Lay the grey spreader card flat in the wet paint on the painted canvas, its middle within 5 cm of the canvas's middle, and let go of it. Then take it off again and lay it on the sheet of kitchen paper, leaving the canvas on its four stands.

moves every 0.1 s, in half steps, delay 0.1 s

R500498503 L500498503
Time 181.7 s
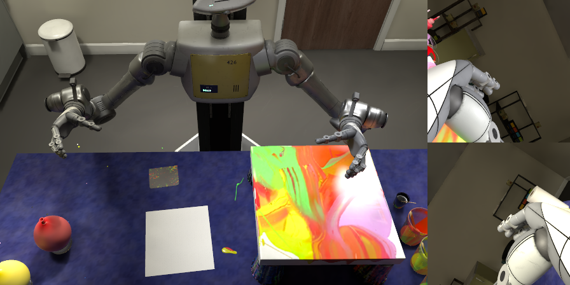C551 R395702423572487432431497428104t509490633i525612635m507613635r489613631e372780526 L579702404418484445445496584104t509510633i525388635m506387635r489387631e629776504

R500496503 L500496503
R500488503e500490497 L500490503e499490499
R501480501e501482499 L501480501e500482500
R501470501e503470500 L501470501e499470501
R500462503e501462501 L500462503e500462500
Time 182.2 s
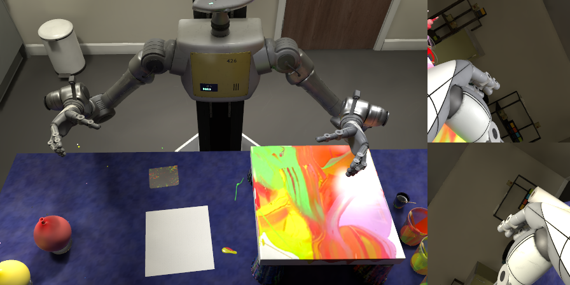C551 R395700422572487432431497428104t509490633i525612635m507613635r489613631e372778526 L580699404418484445445496584104t509510633i525388635m506387635r489387631e629774504

R500452503e499454499 L500452503e500456497
R500446503e494450494 L500446503e502450493
R501444501e493450493 L501444501e503450492
R501450501e496454496 L500450503e502454496
R500456503e501458499 L500454503e499456499
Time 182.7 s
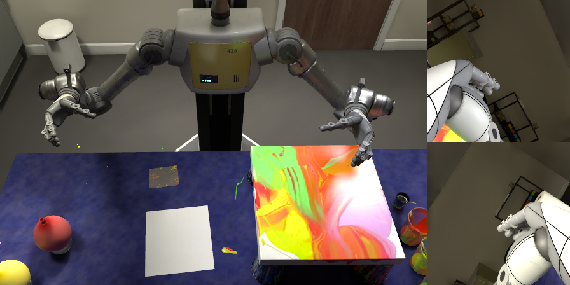C551 R395686422572487432431497428104t509490633i525612635m507613635r489613631e371764525 L580685404418484445445496584104t509510633i525388635m506387635r489387631e630761503

R500456503e503458500 L500456503e499456501
R500452503e499454499 L501452501e500454497
R501454501e499454499 L501454501e500456497
R500456503e501458499 L500456503e499458499
R500456503e501458499 L500456503e500458500
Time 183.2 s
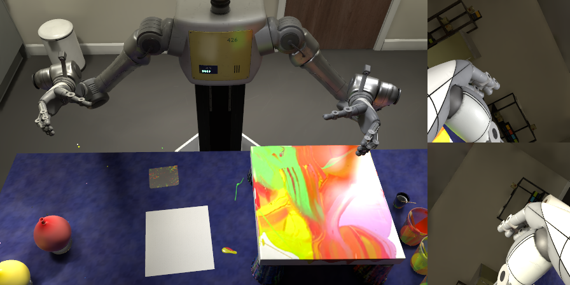C551 R395676422572487432431497428104t509490633i525612635m507613635r489613631e371755525 L580675404418484445445496584104t509510633i525388635m506387635r489387631e630751502

R500456503e501458499 L500456503e500458500
R501454501e499456499 L500454503e500456497
R501456501e501456499 L500456503e499458499
R500454503e500456497 L500454503e499456499
R500456503e501458499 L501456501e499458501
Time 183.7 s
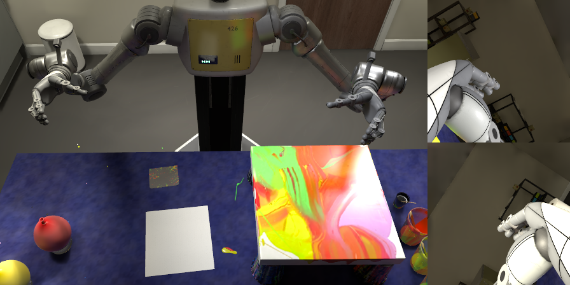C551 R395665422572487432431497428104t509490633i525612635m507613635r489613631e371744525 L579664405418484445445496584104t509510633i525388635m506387635r489387631e630740502

R500454503e500456500 L501456501e500456500
R500456503e500456500 L500456503e500456500
R500456503e500458500 L500456503e499458499
R500456503e501458499 L500456503e499458499
R501454501e501458499 L500454503e499456499
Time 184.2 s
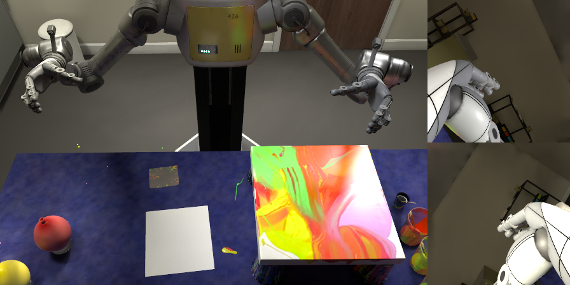C551 R395652422572487432431497428104t509490633i525612635m507613635r489613631e371730525 L579652404418484445445496584104t509510633i525388635m506387635r489387631e630727503

R503454503e501456499 L500454503e500456500
R501452504e499454499 L500452503e500454497
R500454503e500456500 L501454501e499456499
R500458503e503458500 L501458504e497458503
R500466503e508464503 L500466503e496462507
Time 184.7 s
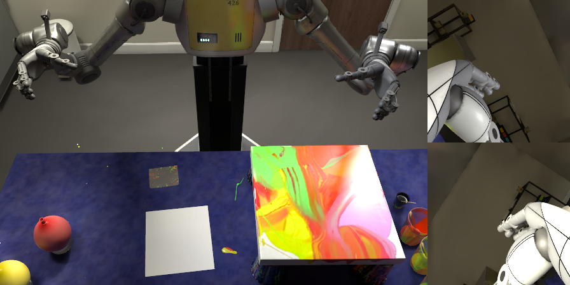C551 R395642422572487432431497428104t509490633i525612635m507613635r489613631e371721526 L579641404418484445445496584104t509510633i525388635m506387635r489387631e630717503

R500474503e507472504 L500474503e497472506
R500482503e503482500 L501482501e499482501
hold
hold
L500498503
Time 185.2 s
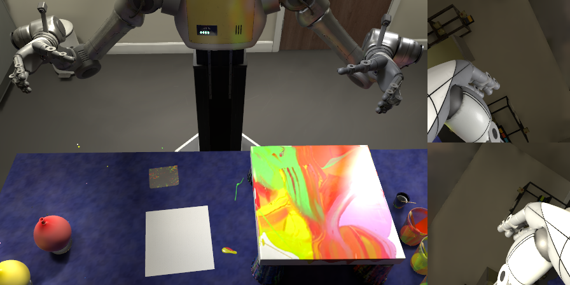C551 R395638422572487432431497428104t509490633i525612635m507613635r489613631e372715526 L580637404418484445445496584104t509510633i525388635m506387635r489387631e629711504

hold
hold
R515500505506494497500t500502501i500498501m500498500r500498500
R531504504514488495500t501505501i500494501m500494500r500494500
R549510503523480492500t501508500i500491500m500491500r500491500
R561518506531476489500t502510500i500492499m500490500r500490500
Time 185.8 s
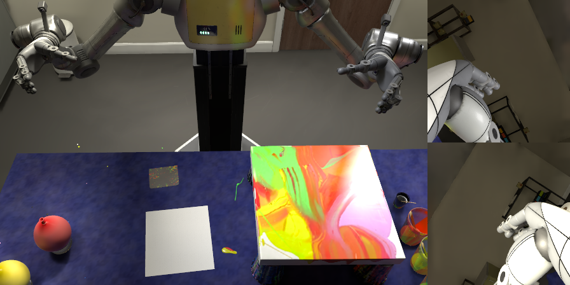C551 R398638423574489434434502425101t509493634i525608636m507610635r489610631e371714526 L579637404418484445445496584104t509510633i525388635m506387635r489387631e629711504

R570526510540474487500t502510500m500489500r500490500
R573532513546474487500t502510500i500495499m500489500r500489500
R570540516551476487500t502510500i500493500m500489500r500489500
R566546517553480489500t501504500m500495500r500495500
R560550520554484490500t501504500i500494500m500496500r500496500
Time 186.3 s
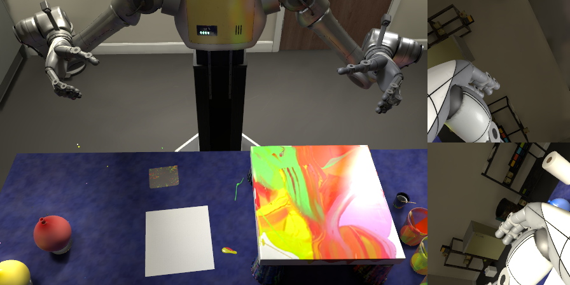C551 R418648426587502451455541421067t512510634i525595635m506591635r489592631e360700523 L579637404418484445445496584104t509510633i525388635m506387635r489387631e629711504

R553552521554490490500t500503500i500495500
R546556522555494491500t500504500i500498500
R540560522557498493500t501516499i500492500m500495499
R533562523558502494500t500501500i500499500m500499500
R526564522557508496500t499497500m500501500
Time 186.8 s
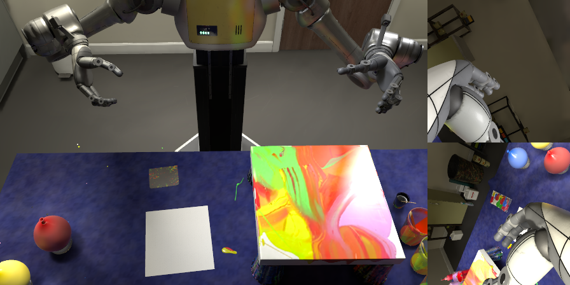C551 R430663431590515460464578449051t514520634i525587635m506587635r489589631e354687519 L579637404418484445445496584104t509510633i525388635m506387635r489387631e629711504

R522566520555512497500e485458476
R518568519554516498500i500501500m500501500e491464470
R515570516554520501500e492466466
R511572514551524504500e495470463
R508574512548528504500
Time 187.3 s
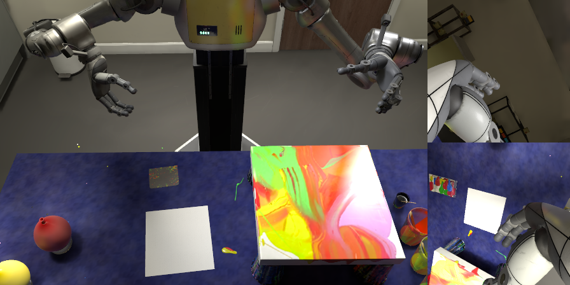C551 R435680435586531459463592492059t513514634i525589635m506589635r489589631e351680514 L579637404418484445445496584104t509510633i525388635m506387635r489387631e629711504

R505576509547532505500
R506578506545534507500
R507582504542536509500
R508590503538540511500
R511596500535544514500
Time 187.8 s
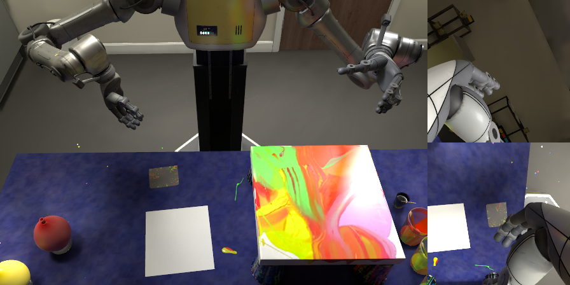C551 R436702436571552453464584539059t513513634i525589635m506589635r489589631e352678505 L579637404418484445445496584104t509510633i525388635m506387635r489387631e629711504

R514602498532546516500e537552449
R518606496528546518500e545564452
R524612496521546519500e552572459
R528616498515544519500e559576466
R534618498508540520500
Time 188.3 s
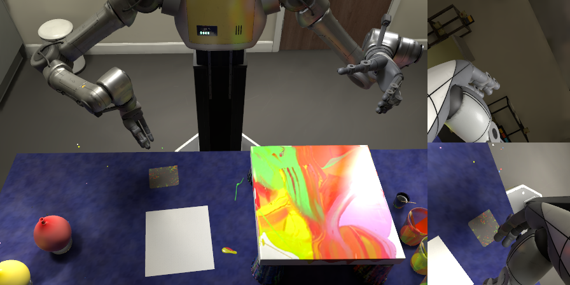C551 R439733435539575446478564573059t512513634i525589635m506589635r489589631e365696492 L580637404418484445445496584104t509510633i525388635m506387635r489387631e629711504

R537616498501536521500
R534600498495530518500
R528580498493522515500
R521556499493512510500
R514536500494506506500
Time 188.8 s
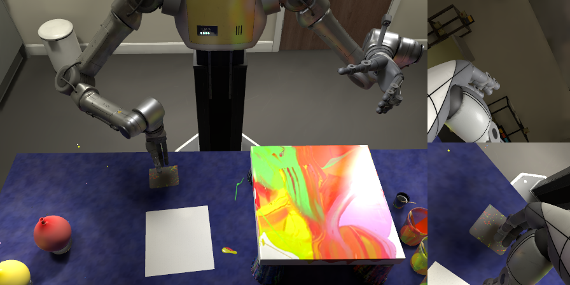C551 R446758433513578439488563577059t512513634i525589635m506589635r489589631e376708489 L580637404418484445445496584104t509510633i525388635m506387635r489387631e629711504

R506518500
hold
R500498503500500500500
hold
hold
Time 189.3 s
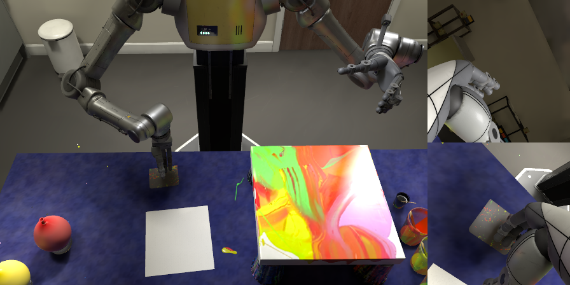C551 R448763433509577437489564576059t512513634i525589635m506589635r489589631e379711489 L580637404418484445445496584104t509510633i525388635m506387635r489387631e629711504

hold
hold
R499498501
R497498503
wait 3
R498516480508508500500
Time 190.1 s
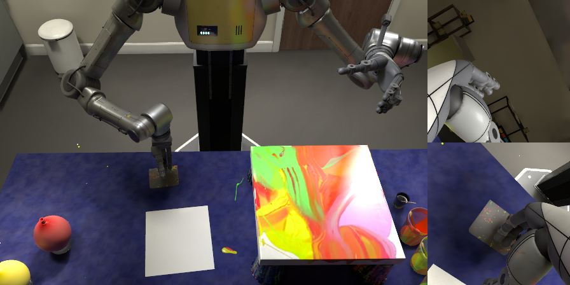C551 R448763433509577437489564576059t512513634i525589635m506589635r489589631e379711489 L580637404418484445445496584104t509510633i525388635m506387635r489387631e629711504

R497536462517514500500
R498552455520510500500
R501554460517504500500
R501550472511500500500
R500542483506500500500
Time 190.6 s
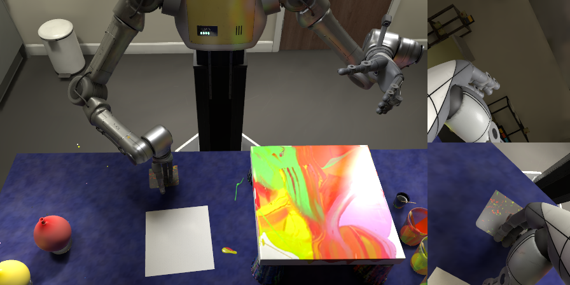C551 R448775423505585448494552585059t512513634i525589635m506589635r489589631e387714482 L580637404418484445445496584104t509510633i525388635m506387635r489387631e629711504

R502532496501500501500
R498522504
R495510515
R494508525e495510521
R492506541i501505501m500503501
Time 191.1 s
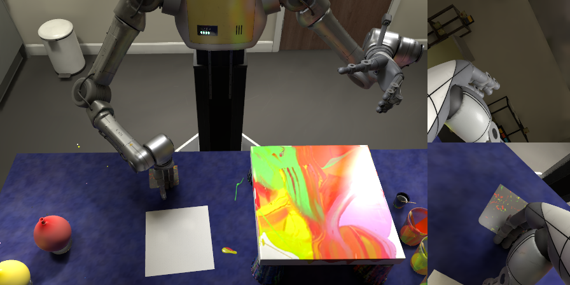C551 R448780425504586448493552585054t512513634i524583635m506585634r489589631e388716483 L580637405418484445445496584104t509510633i525388635m506387635r489387631e629711504

R490504554i501508501m500505501
R489504563i501509500m500506501
R490504570i501511500m500507501
R488504575i501512500m500508501
R488504572i501512501m501508502
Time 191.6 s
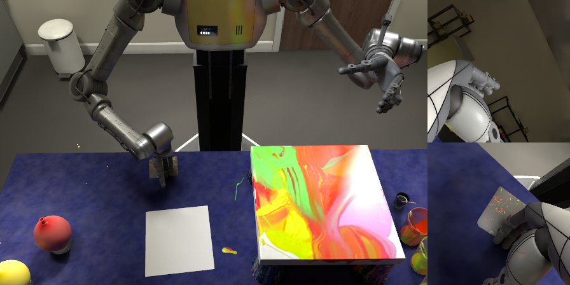C551 R446779438504585448493552585055t512513634i525584635m506585634r489589631e384716491 L580637405418484445445496584104t509510633i525388635m506387635r489387631e629711504

R489504563i501512501m501509502
R490506556i501513501
R493506545i501513500m500509501
R494506534i501514500
Ri501515500m500509501
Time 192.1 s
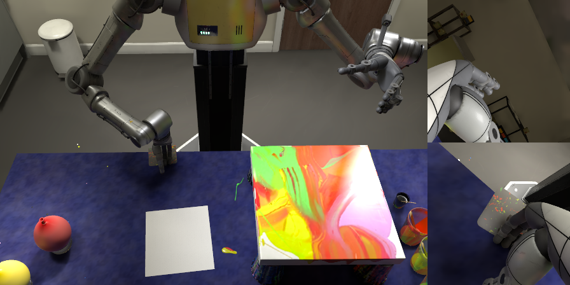C551 R444779451504585448493552585057t512513634i525585635m507587635r489589631e378716500 L580637405418484445445496584104t509510633i525388635m506387635r489387631e629711504

R496508510m500509501
Ri501516499
Ri502516499m500510501
R497504506t500502500i501505500m500503501r500498500
R501492507494500500500t501506500i501496500m500496500r500495500
R502478514487498498500t501509500i500491500m500492500r500492500
R499474545484496498500t502510500i500488500m500488500r500490500
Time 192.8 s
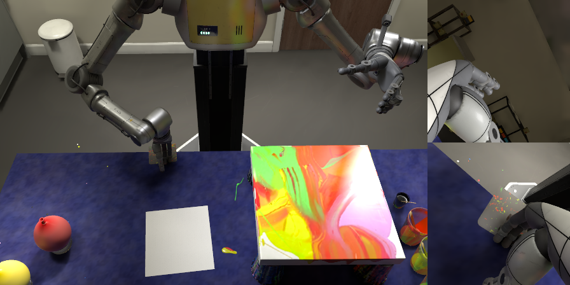C551 R444779452504585448493552585056t513515634i525587635m507588636r489587631e378716502 L580637404418484445445496584104t509510633i525388635m506387635r489387631e629711504

R491482580484496498500t502510500i500489500m500488500r500489500e469488569
R488494603484498498500t500503500i500499500m500499500r500494500
R486502610484498498500t501516496i499492498m500496498r500495500
R486516607484496498500t500499500i500498500m500497500r500498500
R488528594486496500500t500500501r500498500
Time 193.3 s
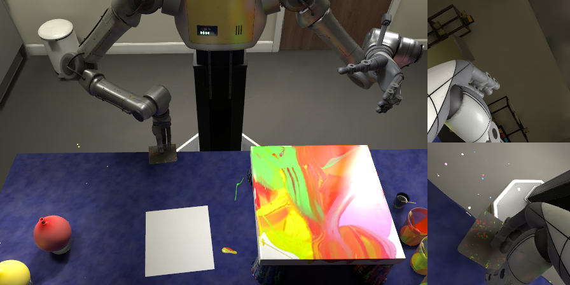C551 R443775471507577437492564577030t515529633i525574635m507576635r489574631e370712519 L580637405418484445445496584104t509510633i525388635m506387635r489387631e629711504

R493546559489498500500t500504500i500498500m500499500
R497554523490500498500t502523493i498488497m500495498
R502540484t500499500i500501500m500500501
R504516463m500501501
R505502462i501507502
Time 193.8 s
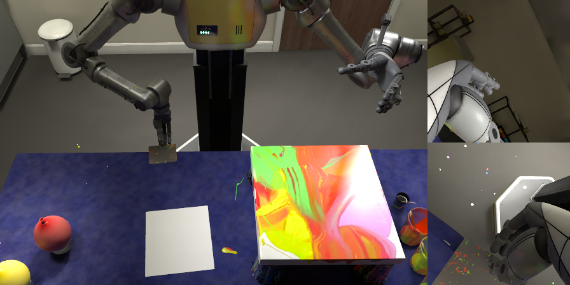C551 R441785482508570429492571570008t518543630i524565633m506570634r489572631e368711533 L580637405418484445445496584104t509510633i525388635m506387635r489387631e629711504

R505498473
R502496487
hold
hold
hold
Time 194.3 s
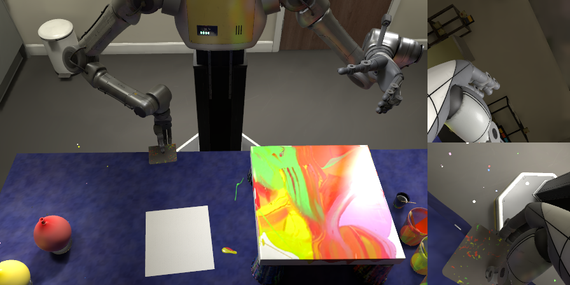C551 R442785476509571430492571570026t515529634i525572635m507572635r489572631e370713529 L580637404418484445445496584104t509510633i525388635m506387635r489387631e629711504

R500496503t500501500i500498500m500498500r500498500
R498492504t501504501i500495500m500495500r500495500
R498490507i500495500m500495500r500495500
R498490507t501504500i500495500m500495500r500495500
R500488506t501506500i500495500m500495500r500495500
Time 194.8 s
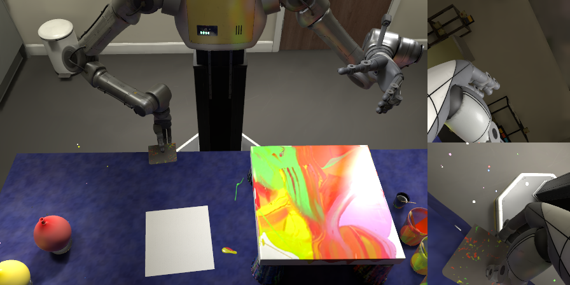C551 R442784476509571430492571570019t515532635i525568636m507568635r489568631e369712529 L580637404418484445445496584104t509510633i525388635m506387635r489387631e629711504

R500486506i500495500m500495500r500495500
R500486506t501505500i500494500m500495500r500495500
R498486504t501505500i500494500m500495500r500495500
R500476500t501505500i500494500m500495500r500495500
R500464494t501505500i500495500m500494500r500495500
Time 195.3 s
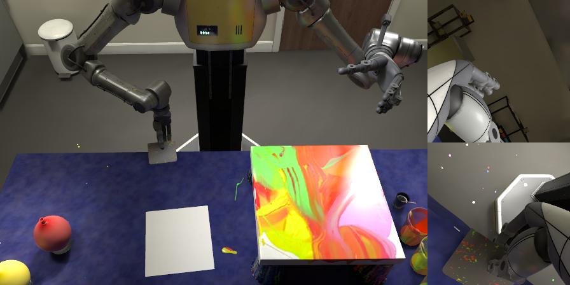C551 R442781477509571430492571570003t517540635i525559636m507559636r489560632e368711529 L580637404418484445445496584104t509510633i525388635m506387635r489387631e629711504

R502452487t500502500i500498500m500498500r500496500
R500448486t501508497i499495498m500499499r500494500
R500444489t502516493i498491495m500497497
R500448494t502522491i497488495m500495497
R500468497t502520492i497489495r500495498
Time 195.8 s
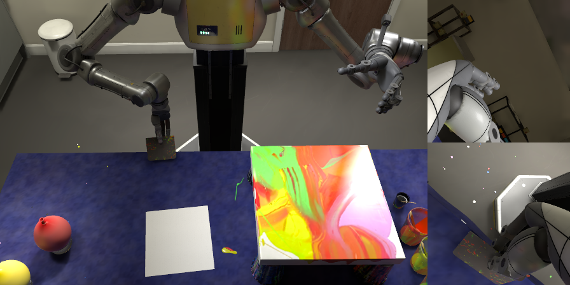C551 R442769475509571430492571570000t517543634i525556636m507556635r489554632e367709525 L580637404418484445445496584104t509510633i525388635m506387635r489387631e629711504

R500488500t502520492i497488495r500494497
Rt502520492m499496498
Rt502520492r500497498
Rt502520492r500498499
Rt501520492
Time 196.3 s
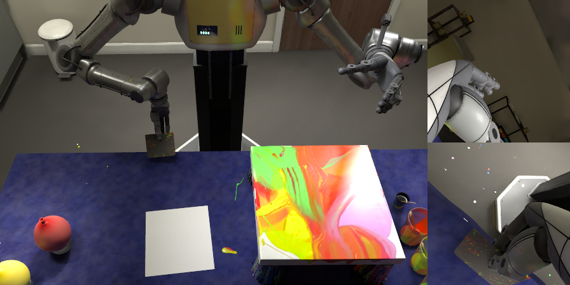C551 R442765474509571430492571570000t517544634i524556636m506555634r489552631e366709523 L580637404418484445445496584104t509510633i525388635m506387635r489387631e629711504

Rt501520492
R501500501t501520492
Rt501520492
Rt501520492m500497499
Rt501520492
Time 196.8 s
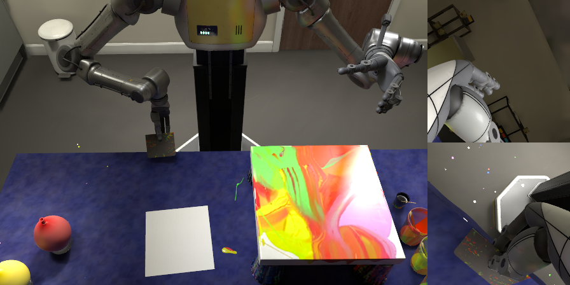C551 R442765474509571430492571570000t517544634i524556636m506555634r488552631e367709523 L580637404418484445445496584104t509510633i525388635m506387635r489387631e629711504

Rt501520492
R499492490500498500500t501520492e496494482
R498478472500494500500t500520492
R501456452500492500500t500520492
R507434438500488500500t500520492
R517420434500486500500t500519492
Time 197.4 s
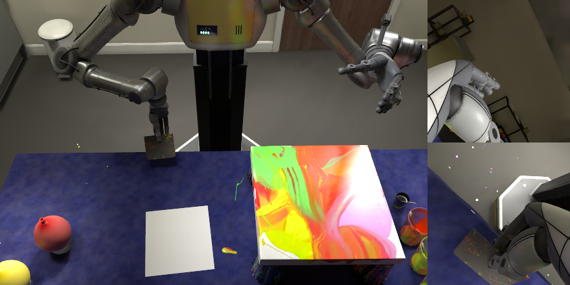C551 R443759467512571430489571570000t517544634i524556636m506555635r488552631e366707517 L580637404418484445445496584104t509510633i525388635m506387635r489387631e629711504

R526416437500482500500t500519492
R535416439500480500500t500519492
R544420436499480501500t500519492r500497498e526466373
R551428435499478501500t500519492e527440358
R555436431500478500500t500519492e531430365
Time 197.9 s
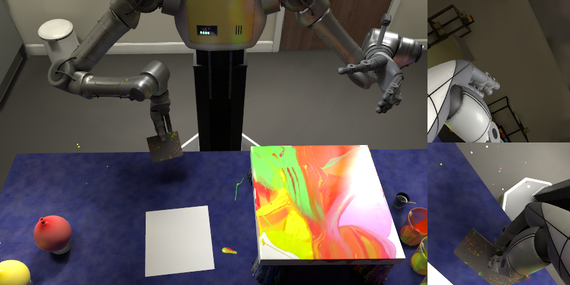C551 R452739451522571433477570567000t517544634i524556636m506555635r488552631e371703492 L580637405418484445445496583104t509510633i525388635m506387635r489387631e629711504

R561444431501478499500t499519492e542440382
R565448429500478500500t499519492r501498499e549442392
R570454431500478500500t499519492e556446402
R574460430500478500500t499519492e564460417
R577468432500478500500t499519492r500498499
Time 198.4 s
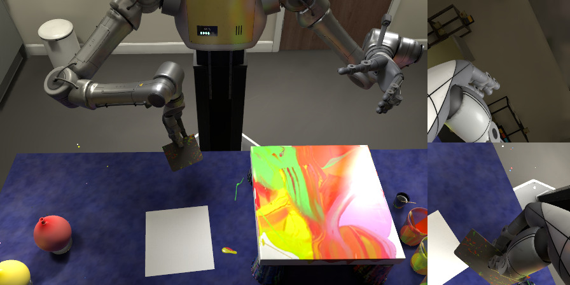C551 R469725432534572440464570562000t517544634i524556636m506555635r489552631e382687461 L580637404418484445445496583104t509510633i525388635m506387635r489387631e629711504

R579474435500478500500t499519492
R585478438500478500500t499519492
R588484441500478500500t499519492
R590488447500478500500t499519492
R593494450499478499500t498519492
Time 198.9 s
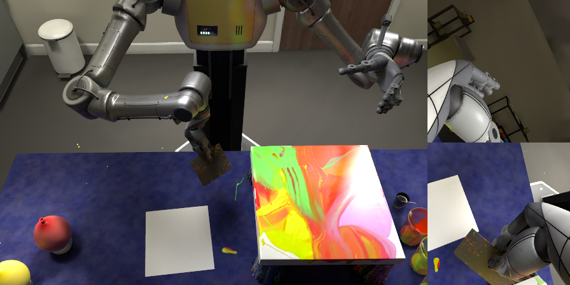C551 R494720414546573449451568554000t517544634i524556636m506555635r489553631e406681442 L580637404418484445445496583104t509510633i525388635m506387635r489387631e629711504

R596496456499478499500t498519492
R597498460499478499500t498519493
R600498466500478500500t498519493
R601500470500478500500t498519492
R602500474499478499500t498519492e598490484
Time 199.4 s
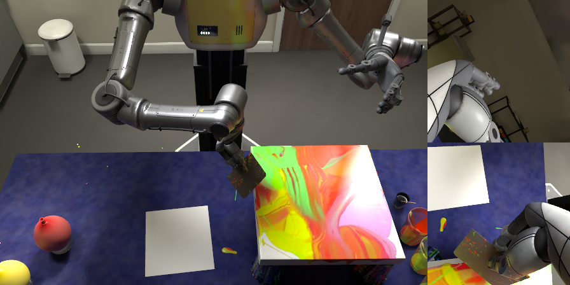C551 R518720405554574459442568545000t517543634i524556636m506555635r489553631e425678435 L580637404418484445445496583104t509510633i525388635m506387635r489387631e629711504

R602500480499478499500t498519492e601490490
R605498483499478499500t498519492e603488495
R605500488500478500500t498519492
R605506491500478500500t498519492
R606512495499478499500t498519492
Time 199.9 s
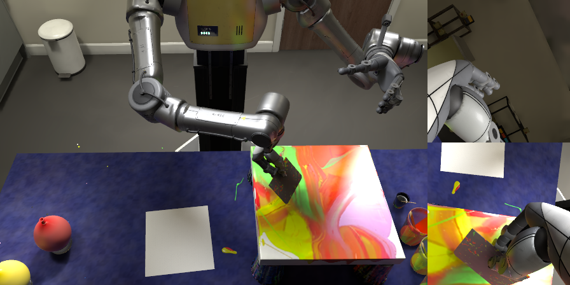C551 R545720400560575471433567533000t517544634i524556636m506555635r489553631e451674432 L580637404418484445445496583104t509510633i525388635m506387635r489387631e629711504

R596520499499478499500t497519492
R581526503499478499500t497519492
R559528504499482499500t497519492e568480516
R541528505499486499500t497519492e551478513
R524524502497490500500t497519492e535484511
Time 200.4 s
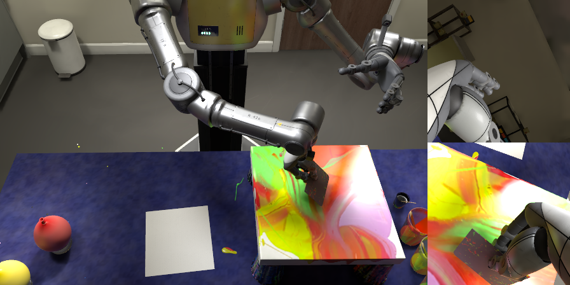C551 R567726400564575483428567520000t517544634i524556636m506555635r489553631e475669436 L580637404418484445445496584104t509510633i525388635m506387635r489387631e629711504

R510520502499492499500t497519492e520492506
R501512501t497519492
Rt497519492
Rt497519492
Rt497519492
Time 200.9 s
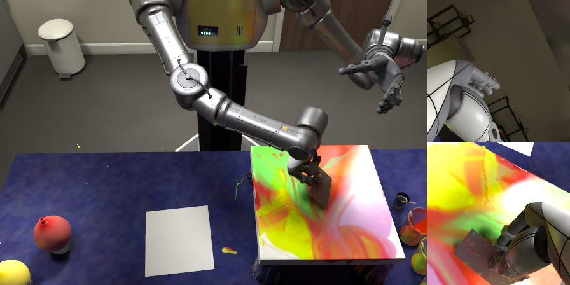C551 R570730400565574485428567517000t517544634i524556636m506555635r489553631e479667437 L580637404418484445445496584104t509510633i525388635m506387635r489387631e629711504

Rt496519492
Rt496519492
Rt496519492
R496496504t496519492
Rt496519492
R496496504t496519492
Rt496518492
Rt496518492
R497498503t497514495i499491497m500498499r500498499
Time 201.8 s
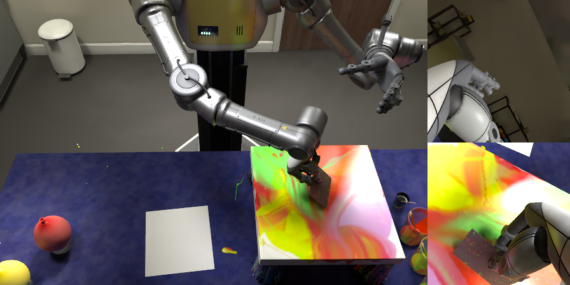C551 R570730400565574485428567517000t517543634i524556635m506555635r489553631e478667437 L580637404418484445445496584104t509510633i525388635m506387635r489387631e629711504

R500500503t499505499i500497499m500499500r500499500
R500504503499500501500t500500501i500501500m500501500r500501500
R497510503500500506500t500500499e525490506
R493512504503500511500i499501500m500501500r500501500e529484511
R490516504502500514500t500499500i499501500m500501500r500501500e535486514
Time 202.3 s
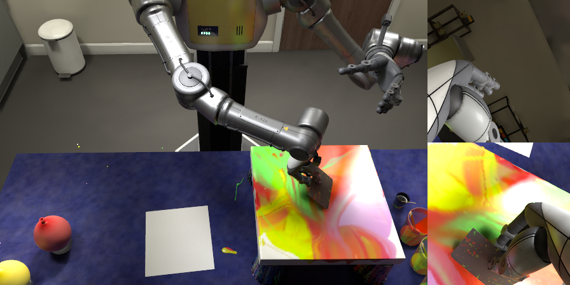C551 R570732400563576485426565517000t517542634i525558636m506556635r489554631e480666437 L580637404418484445445496584104t509510633i525388635m506387635r489387631e629711504

R490518504502500514500t500497500i500503500m500503500r500503500e535492516
R490518504503500511500t499493500i500508499m500508500r500509500e534496515
R490514504504500510500t498488499i501510499m500511500r500511500e531494515
R491510505503500509500t498488500i501512500m500513500r500511499
R493504504500500506500t498489500i501511500m500512500r500513500
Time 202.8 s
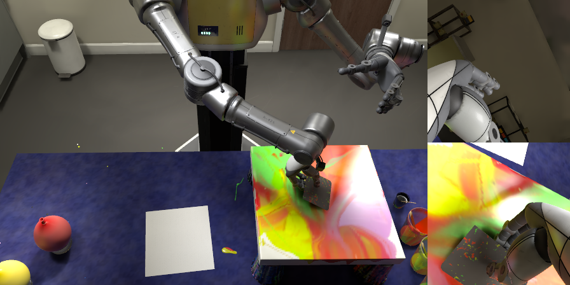C551 R567737401555583488419556519018t516532634i524567635m506566635r489564631e486663440 L580637404418484445445496584104t509510633i525388635m506387635r489387631e629711504

R487500507t498490500i500511500m500512500r500514500
R479494507t498490500i500511500m500511500r500513500e482490490
R469488508t498489500i500511500m500511500r500512500e471480481
R466476508499500496500t498489500i500511500m500511500r500512500e461470474
R466458511499500490500t498489500i500511500m500511500r500512500
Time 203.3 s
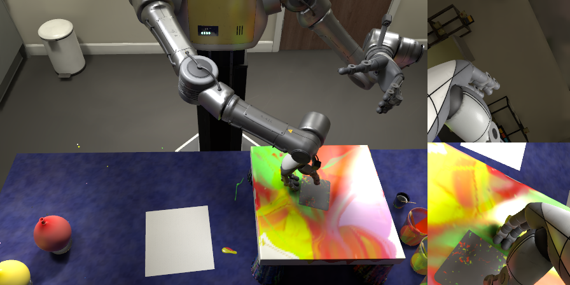C551 R562735402554583487419556518056t513514634i525586635m507586635r489586631e480659436 L580637404418484445445496584104t509510633i525388635m506387635r489387631e629711504

R464438512499500487500t498489500i500511500m500511500r500511500
R463416510499500487500t498489500i500510500m500511500r500511500
R460402510499498490500t498489500i500510500m500511500r500511500
R462402509499498493500t498489500i500510500m500511500r500511500
R467412509499500496500t498490499i500511500m500511500r500510500
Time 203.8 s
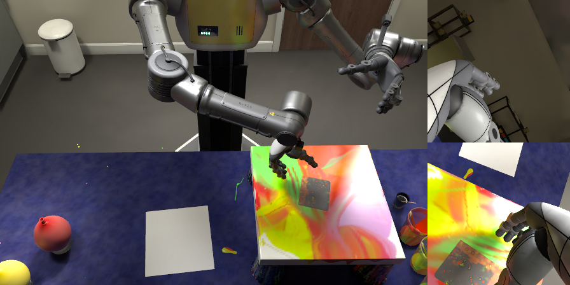C551 R553715404562577485424563517092t510496634i525604635m507604635r489605631e462647429 L580637404418484445445496584104t509510633i525388635m506387635r489387631e629711504

R479436507500500497500i500505500m500509500r500508500
R489458505i500504499m500505500r500505500
R497480503
R499490501
hold
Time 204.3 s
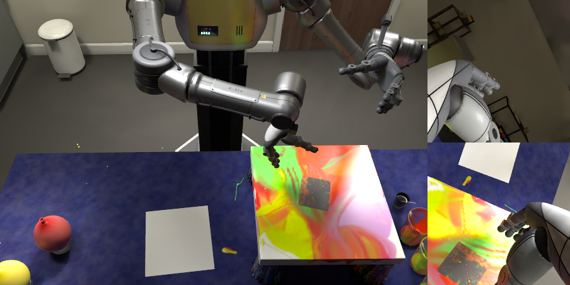C551 R551705405562577485425564517104t509490633i525612635m507613635r489613631e458642428 L580637404418484445445496584104t509510633i525388635m506387635r489387631e629711504

hold
R472500502500504500500 L500498500506504497500t500498501i500502501m500502500r500502500
R445502500500508500500 L504502493513510493500t501495501i500505501m500505500r500505500
R414502497499512499500 L507504487522514488500t501492500i500508500m500508500r500508500
R394504499500514497500 L512502486530518485500t502491500i500508499m500510500r500510500
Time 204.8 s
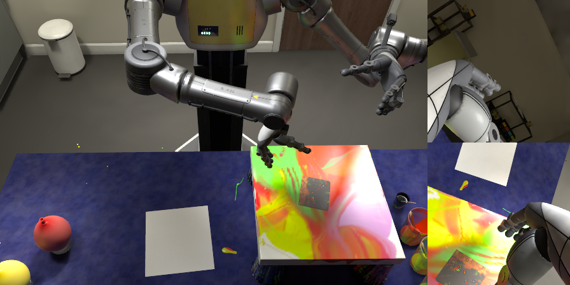C551 R541706404562576482426564520104t509490633i525612634m507613635r489613631e449642427 L581638403414492449450491586095t510504634i525394637m506392635r489392631e634705503

R380504504501516499500 L519498488537522487500t502490500m500511500r500511500
R375506508500518500500 L526498489543524490500t502490500i500506499m500511500r500511500
R374504513500518500500 L530498494547520497500t502490500i500508500m500511500r500511500
R374506518500518500500 L530500496551516501500t501496500i500506500m500505500r500505500
R372504522501518501500 L526502498551510507500t501496500i500506500m500505500r500505500e519434474
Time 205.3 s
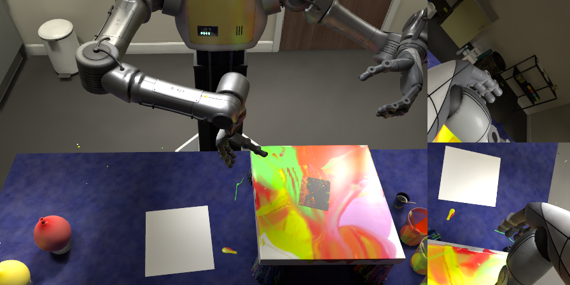C551 R510707405560575472431566531104t509490633i525612634m507613635r489613631e418641430 L588640401406513467465460585067t512490634i525406635m506409635r489408631e645684499

R373506527501518501500 L521508496551504510500t499500500i500501500m500501500e513444476
R376506530501518499500 L519518493549498511500t500489499i500506500m500503499r500502500e509452478
R378506534501518499500 L516526490549494511500t500499500i500502500m500501500
R377504540500518500500 L512536489549488511500t500494500i500504500m500502500
R377504542501518501500 L506542489549484511500t500503500i500501500m500500501
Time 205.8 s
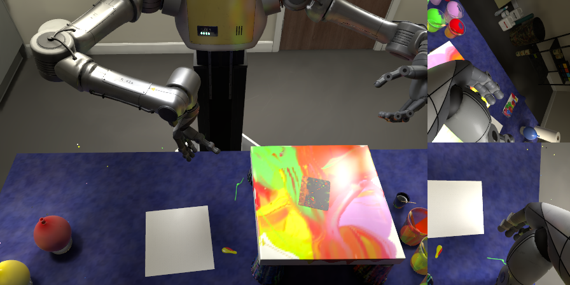C551 R482709412556575464437567541104t509490633i525612634m507613635r489613631e395640440 L592645399405515473470427561058t513485634i525411635m506411635r489411631e647674495

R379506547501518501500 L503550489548482510500t500502500
R383506548500518500500 L500554486546480508500
R384506552500516500500 L496560484545476507500
R384506555500516500500 L492564486547474505500
R385506560500516500500 L489568488545472504500
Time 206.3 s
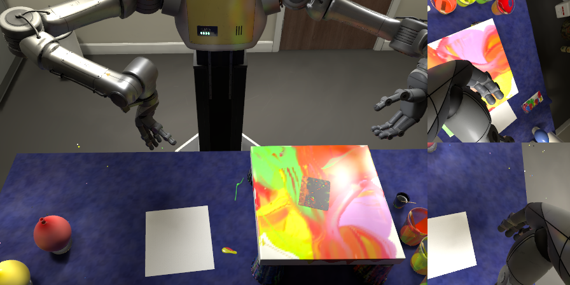C551 R452711423550574455444567549104t509490633i525612634m507613635r489613631e369637461 L593659394409520463471406520059t512487634i525412635m506411636r489411631e648668492

R390504561500516500500 L488572487542470501500e487502469
R407504556501514501500 L483574488542470498500
R425504546501512501500 L480576488541468497500
R447502531501508499500 L479578490541466494500
R466500522 L478580491538466491500
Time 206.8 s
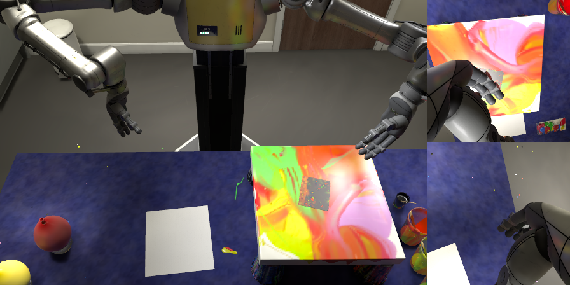C551 R427712436544574449451567556104t509490633i525612634m507613635r489613631e354631488 L590679390421537450472407476059t512487634i525412635m506411636r489411631e645668485

R481500512500502500500 L473578492537464490500
R494500506 L469578494534462487500
L468574495530460485500
L465574498529460484500
R500498503 L463572499526458481500e459524451
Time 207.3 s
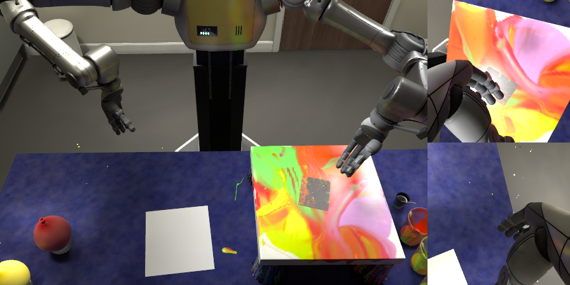C551 R424712438543574448452567557104t509490633i525612634m507613635r489613631e352629495 L584701387445560442478423441059t512487634i525412635m506411636r489411631e640671476

L459568500523458478500
L455562502518456475500
L453556503512456475500
L458544502506462478500
L462534503505468482500
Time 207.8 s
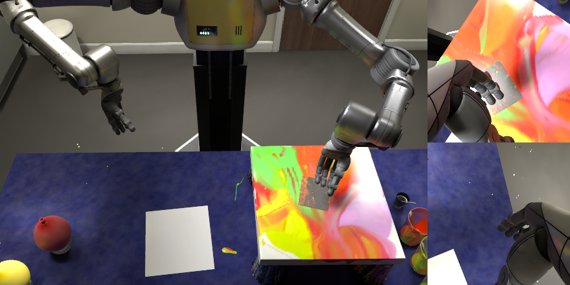C551 R424712438543574449452567557104t509490633i525612634m507613635r489613631e352629495 L573719387484578439491437423059t512487634i525412635m506411636r489411631e627677462

L473522504502476487500
L484512504500484492500
L494504503
hold
hold
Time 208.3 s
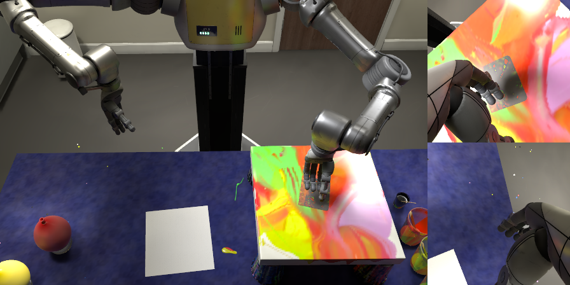C551 R424712438543574449452567557104t509490633i525612634m507613635r489613631e352629495 L570723387498579438497438421059t512487634i525412635m506411636r489411631e622678458

hold
L500500503
R503500503 L501500504
R504500502 L500500506
L501498504
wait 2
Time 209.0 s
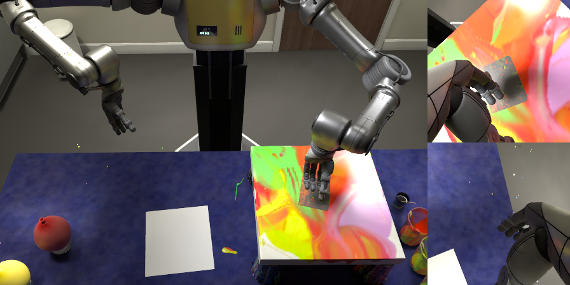C551 R425712438543574449452567557104t509490633i525612634m507613635r489613631e352629494 L570723387498579438497438421059t512487634i525412635m506411636r489411631e622678458

L499512479506496500500
L497526456510492499500
L494534442513490499500
L494534445511492500500
L497536462508496500500
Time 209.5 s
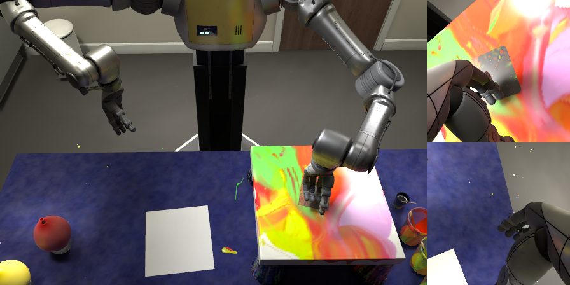C551 R424712438543574449452567557104t509490633i525612634m507613635r489613631e352629494 L569729378501583444501444417059t512487634i525412635m506411636r489411631e616679453

L498536480504498499500
L500530494
L501522504
L505512517
L509504530i500499500
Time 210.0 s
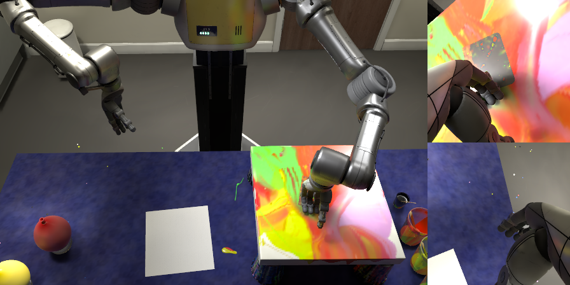C551 R424712438543574448452567556104t509490633i525612634m507613635r489613631e352629494 L569736375502585447502447415058t512487634i525413635m506412636r489411631e609681449

L512502544
L516502554i501497501e532518533
L518500566i501496501m500497500
L522502573501500501500i501495501m500496500
L522502576
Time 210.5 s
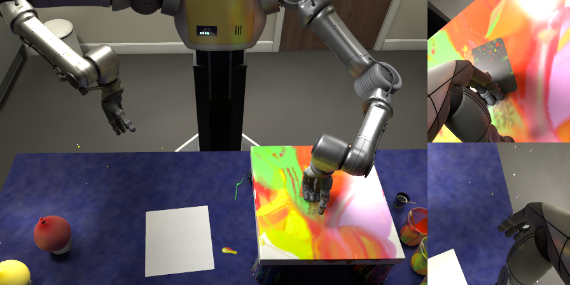C551 R424712438543574449452567557104t509490633i525612634m507613635r489613631e352629494 L572736389502585447502447415058t512487634i525414636m506412635r489411631e620684459

L522502576i500494500
L521502577i500493500
L521502577m501498500
L521502577i501493499
L521502574i501492499
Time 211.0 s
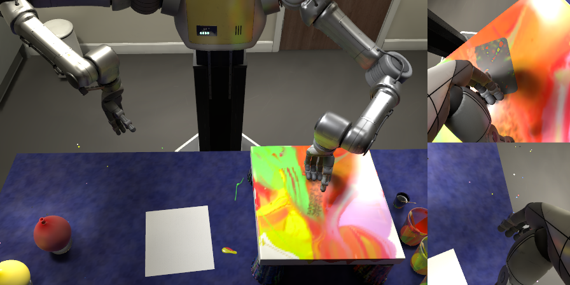C551 R424712438543574449452567557104t509490633i525612634m507613635r489613631e352629494 L577736408501585447502447415059t512487634i524413635m507411635r489411631e631684472

L518502568
L517502558
L513502543
L509502530i501493501m499499501
L505502517
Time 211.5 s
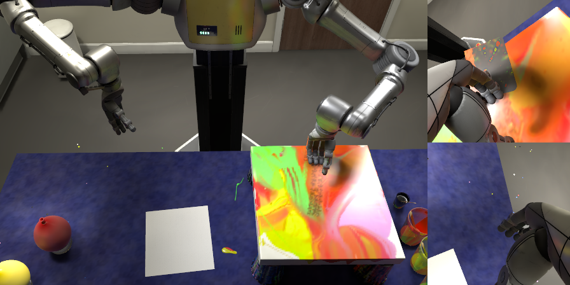C551 R424712438543574449452567556104t509490633i525612634m507613635r489613631e352629494 L580736420501585447502447415060t512487634i525412635m507411635r489411631e637683480

hold
hold
hold
L494490506496504498500t501496500i500502500m500503500r500503500
L490478515492510500500t501493500i500506500m500507500r500507500e504500507
L502476551487516501500t502490501i500512500m500511500r500510500
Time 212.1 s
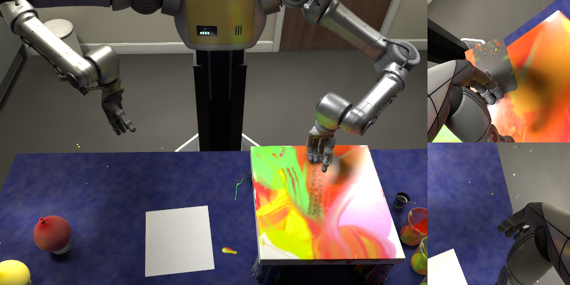C551 R425712438543574449452567557104t509490633i525612634m507613635r489613631e352629494 L579734422500584445499445416054t513484634i525414636m506414636r489414631e638682482

L518484585487520501500t502489501i500511500m500511500r500511500
L523492594487518501500t502490500i500507500r500510500
L521498580490516501500t501497500i500505500m500506500r500505500
L518502568493514501500t501497500i500505500m500505500r500504500
L518506566494512503500t501492498i499506499m500503499
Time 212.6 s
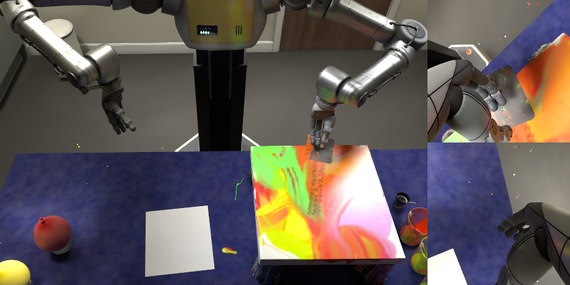C551 R425712439543574448452567556104t509490633i525612634m507613635r489613631e352629494 L583732440491578438489437423031t515473634i525426636m506426636r489426631e648675497

L522516578491516503500t500499500i500502500r500501500
R500498503 L526528588489520503500t500500501
L518544566489516503500t500502500
L506552527491510503500t500501500
L495540486496504501500
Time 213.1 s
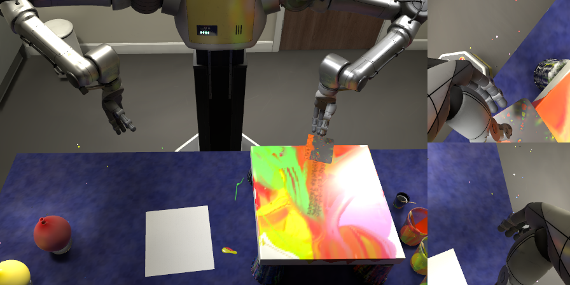C551 R425712439543574448452567556104t509490633i525612634m507613635r489613631e352629494 L588741456480571433480430432026t515470634i525429636m506428635r489428631e655664519

L488518462
L488502462
L491496476
L496494490
L499496499
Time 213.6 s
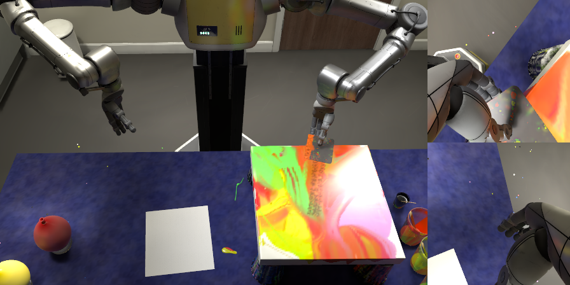C551 R425712438543574449452567557104t509490633i525612634m507613635r489613631e352629494 L585743449480571433480430432026t515471634i525429636m506428635r489428631e653671514

R500498503
hold
hold
hold
hold
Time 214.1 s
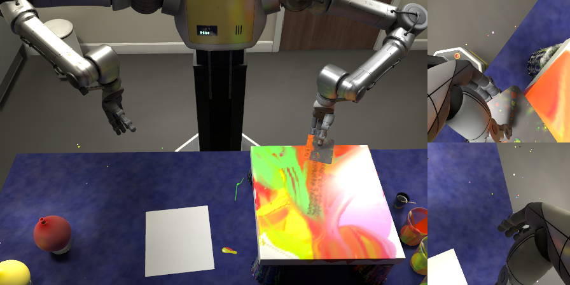C551 R425712438543574449452567557104t509490633i525612634m507613635r489613631e352629494 L585743449480571432480430432026t515471634i525429636m506428635r489428631e653671514

hold
L500498500
L500498500
hold
L500498503
L501496504t501496500i500504500m500502501r500504500
L501492504t501495500i500506500m500504501r500505500
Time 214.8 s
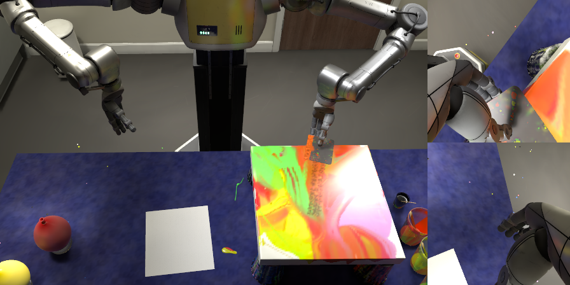C551 R425712438543574449452567557104t509490633i525612634m507613635r489613631e352629494 L586743449480571432480430432025t515470634i525429636m506428635r489428631e653671514

L500490506t501495500i500506500m500504500r500505500
L501488507t501496500i500506500m500506500r500505500
L501488507t501496500i500506500m500506500r500505500
L503488506t501496500i500506500m500505500r500505500
L500488506t501496500i500507499m500506499r500505500
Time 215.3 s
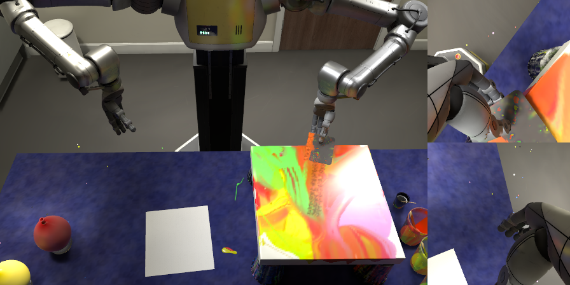C551 R425712438543574449452567557104t509490633i525612634m507613635r489613631e352629494 L586740450480571432480430432010t516463634i525438636m506436636r489436631e653669514

L500486506t501496500i500506499m500506499r500505500
L500480503t500501500i500501500m500505500r500505500
L500470497m500504500r500505500
L497458491t501495499i499503499m500499500r500505500
L496448487t501486496i498508497m500501498r500502500
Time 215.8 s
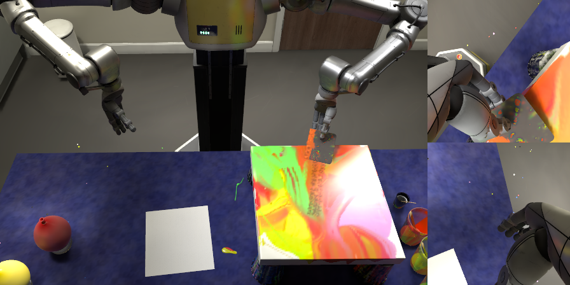C551 R425712438543574449452567557104t509490633i525612634m507613635r489613631e352629494 L586735450480571432480430432003t516462634i525442636m506444635r489444632e654666514

L495438486t502479493i498511496m500503498
L496428493t502480492i498511495m500504498r500505498
L497440497t501482493r500506497
L499468501t501482493i497512495m500504498
Lt501482493m500503499r500504498
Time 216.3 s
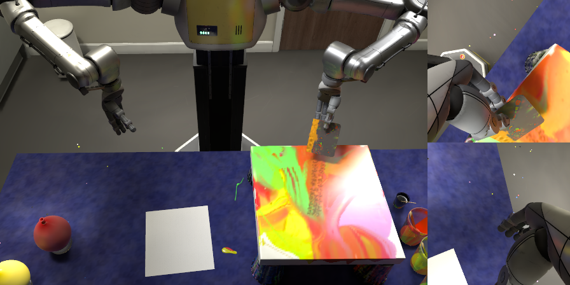C551 R425712438543574449452567557104t509490633i525612634m507613635r489613631e352629494 L585720447480571433480430432000t517457634i525445635m506445633r489446631e655657511

L501498501t501482493r500503499
Lt501482493
L492492497499504501500t501482493
L479482490499510501500t501482493
L457480478499516501500t501482493
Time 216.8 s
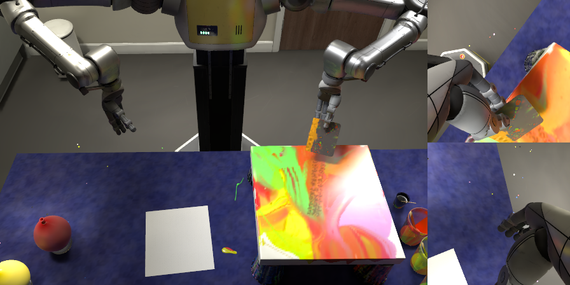C551 R425712438543574449452567557104t509490633i525612634m507613635r489613631e352629494 L584719447479571433479429433000t517457634i525445635m506445634r489446631e655657510

L432488463500520500500t501482493
L413496453500522500500t501482493
L406498448501520499500t501482493
L404498448501518499500t501482493
L405498450500518500500t501482493
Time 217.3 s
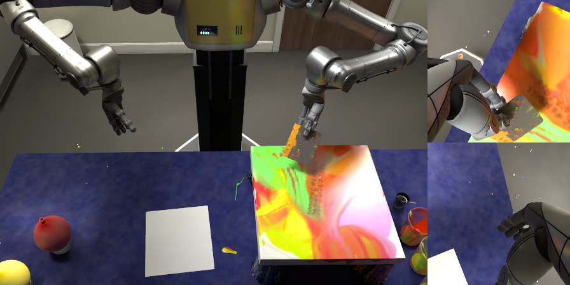C551 R425712438543574449452567557104t509490633i525612634m507613635r489613631e352629494 L564717436468571438467430437000t517457634i525445635m506445634r489446631e646673489

R500498506500500500500 L405498450500518500500t501482493
L406498451500518500500t500482493
L405498450500518500500t500482493e420506408
Re503496494 L406498448500518500500t500482493e423486413
L406498448500518500500t500482493e420488422
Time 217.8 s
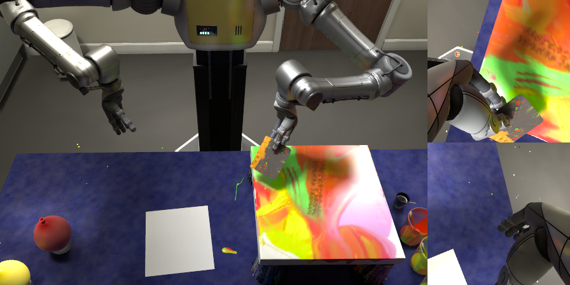C551 R425712438543574449452567557104t509490633i525612634m507613635r489613631e352629494 L539717422459572444457431442000t517457634i525445635m506445634r489446631e625681463

L408498450500516500500t500482493
L406498451500516500500t500482493
L406496451500516500500t500482493
L408498450500518500500t500482493
R501498501 L409502448499518501500t500482493
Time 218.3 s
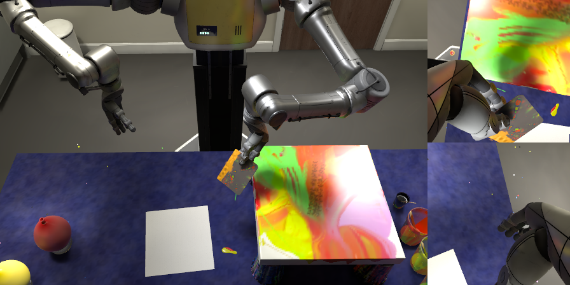C551 R424712438543574449452567557104t509490633i525612634m507613635r489613631e352628494 L514717409452573452448432448000t517457634i525445635m506445634r489446631e603679445

L409510448499518501500t500482493
L411518450499516501500t500482493
L413532453500516500500t500482493
L418544454500516500500t500482493
L425558459499516501500t500482493
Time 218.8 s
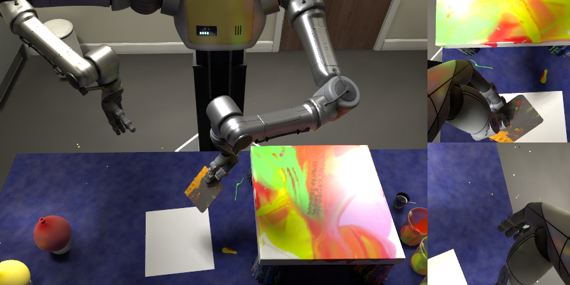C551 R424712438543574449452567557104t509490633i525612634m507613635r489613631e352628494 L490723396445574461440433457000t517457634i525445635m506445634r489446631e580678435

L433568462500514503500t499482493
L441578465499514501500t499482493
L448586469499512501500t499482493e426532510
L455594473499512501500t499482493e430538517
L464598479499510501500t499482493
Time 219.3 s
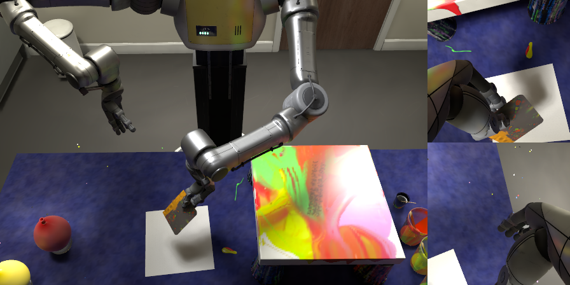C551 R424712438543574449452567557104t509490633i525612634m507613635r489613631e352628494 L473742386441574469435433465000t517457634i525445635m506445634r489446631e560682435

L475596485499508501500t499482493m500503498
L486588491499506501500t499482493
R503498503 L494574494499504501500t499482493
L500558497499504501500t499482493
L503542500t499482493
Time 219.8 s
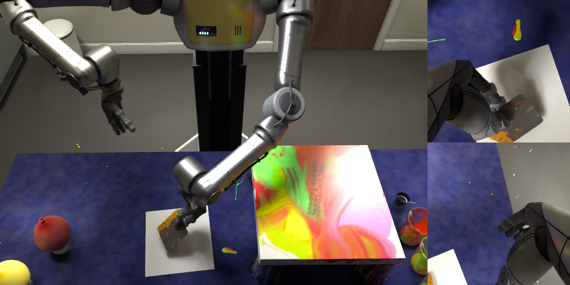C551 R424712438543574449452567557104t509490633i525612634m507613635r489613631e352629494 L466764383439574473432433469000t517457634i525445635m507445633r489447631e546689439

L504526502t499482493
L504512502t499482493
Lt499482493
Lt499482493
Lt499482493
Lt499482493
Lt498482493
Lt498482493
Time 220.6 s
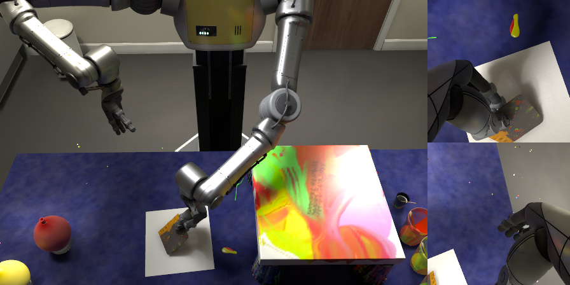C551 R424712438543574449452567557104t509490633i525612634m507613635r489613631e352629494 L467769383438574473432433470000t517457634i525445635m507445633r489447631e544692441

L504496504t498482493
Lt498482493
Lt498482493
Lt498482493
Lt498482493
Lt498487495i498509496m499502499r500502499
L500502503t499495499i499503499m500501500r500501500
L498508504500502497500t500501500i500499500m500499500r500499500
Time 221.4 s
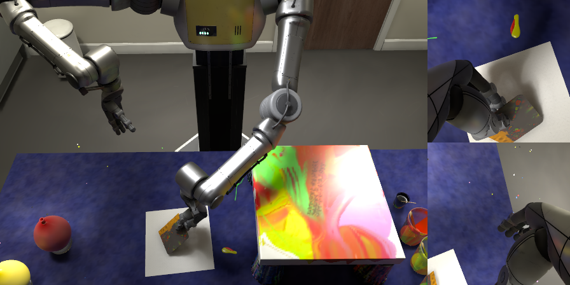C551 R424712438543574449452567557104t509490633i525612634m507613635r489613631e352629494 L467769383438574473432433470000t517457634i525445635m506445633r489447631e544692441

L503514506502502493500
L507518507504500490500i500499500m500499500r500499500
L511522506505500487500t500500499i500499500m500499500r500499500
L513526507506500486500t500502500i500497500m500497500r500497500
L511526506505500487500t499507500i500490500m500492500r500492500
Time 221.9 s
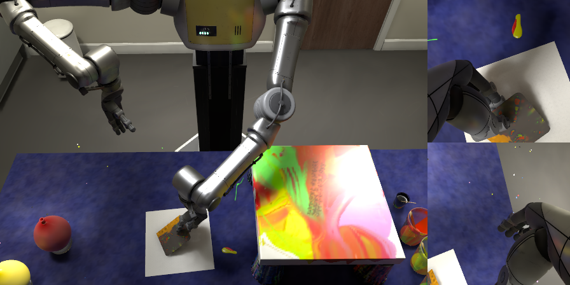C551 R424712438543574449452567557104t509490633i525612634m507613635r489613631e352629494 L468774384443578476428438469000t517459634i525443636m507443634r488445632e539691442

L508524506504500490500t498513500i500487499m500488501r500489500
L506516506502500493500t498513500i500487500m500487501r500486500
L507506504502500496500t498512500i500488500m500487501r500485500
L513498507500500497500t498510501i500489501m500488501r500486500
L522494509t498510500i500489500m500488500r500488500e521496491
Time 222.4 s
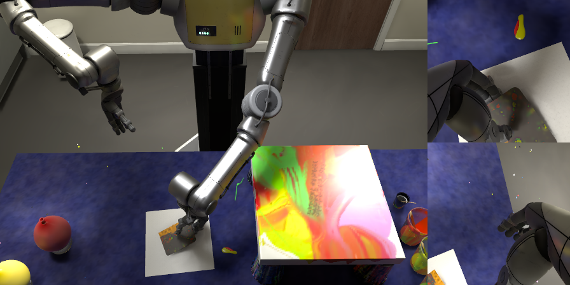C551 R424712438543574449452567557104t509490633i525612634m507613635r489613631e352629493 L469779385449583479423445467031t515474634i525427635m507428635r488428632e530690444

L528488512499500501500t498510500i500489500m500489500r500488500e547496483
L531476515498500504500t498511500i500489500m500489500r500489500
L532458516497500508500t498511500i500489500m500489500r500489500
L535440516497500511500t498511500i500490500m500489500r500489500
L536418518495500513500t498511499i500490500m500489500r500489500
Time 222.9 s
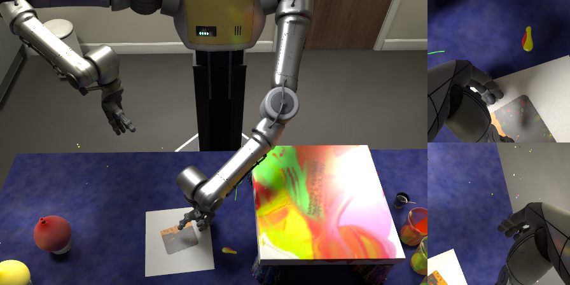C551 R424712438543574449452567557104t509490633i525612634m507613635r489613631e352629494 L476775387448582477424443468065t512490634i525409636m507409635r488409632e545690439

L538404519497500511500t498511499i500489500m500489500r500489500
L535404516497500508500t498511500i500489500m500489500r500489500
L531414515500502506500t499509499i500490499m500489500r500490499
L520434509r500493499
L510456504i500497499
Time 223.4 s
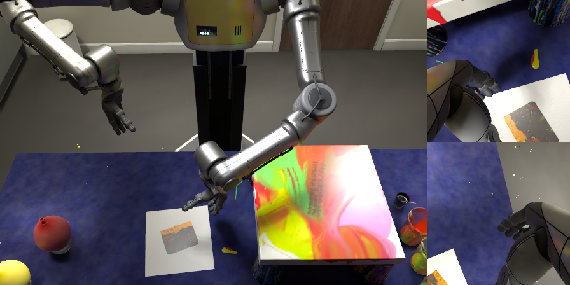C551 R424712438543574449452567557104t509490633i525612634m507613635r489613631e352629494 L484753391442577474429436470101t509508633i525391635m507391635r488391632e568683435

L503478503t500501500i500498500
hold
hold
hold
hold
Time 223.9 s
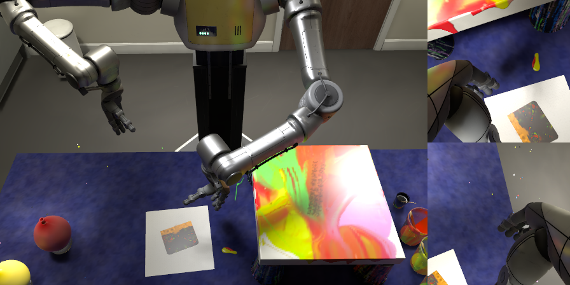C551 R424712438543574449452567557104t509490633i525612634m507613635r489613631e352629494 L485748391441577475429436470104t509510633i525387635m507388635r488387631e570680434

hold
hold
hold
hold
hold
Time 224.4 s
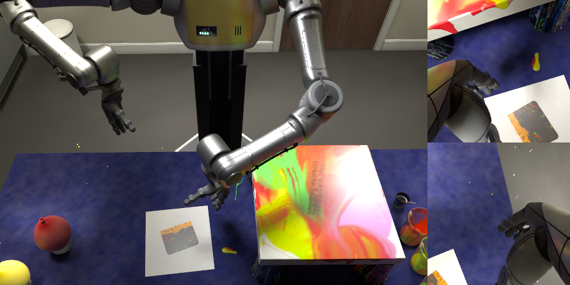C551 R424712438543574449452567557104t509490633i525612634m507613635r489613631e352629494 L485748391441577475429436470104t509510633i525387635m507388635r488387631e570680434

hold
hold
hold
hold
hold
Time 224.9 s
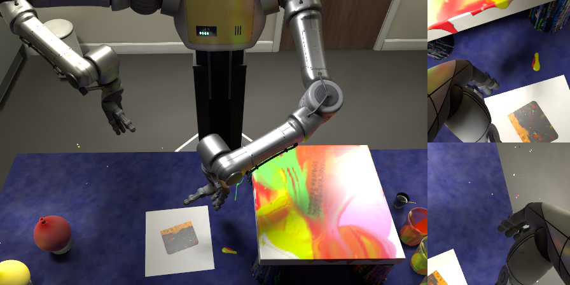C551 R424712438543574449452567557104t509490633i525612634m507613635r489613631e352629494 L485748391441577475429436470104t509510633i525387635m507388635r488387631e570680434

done
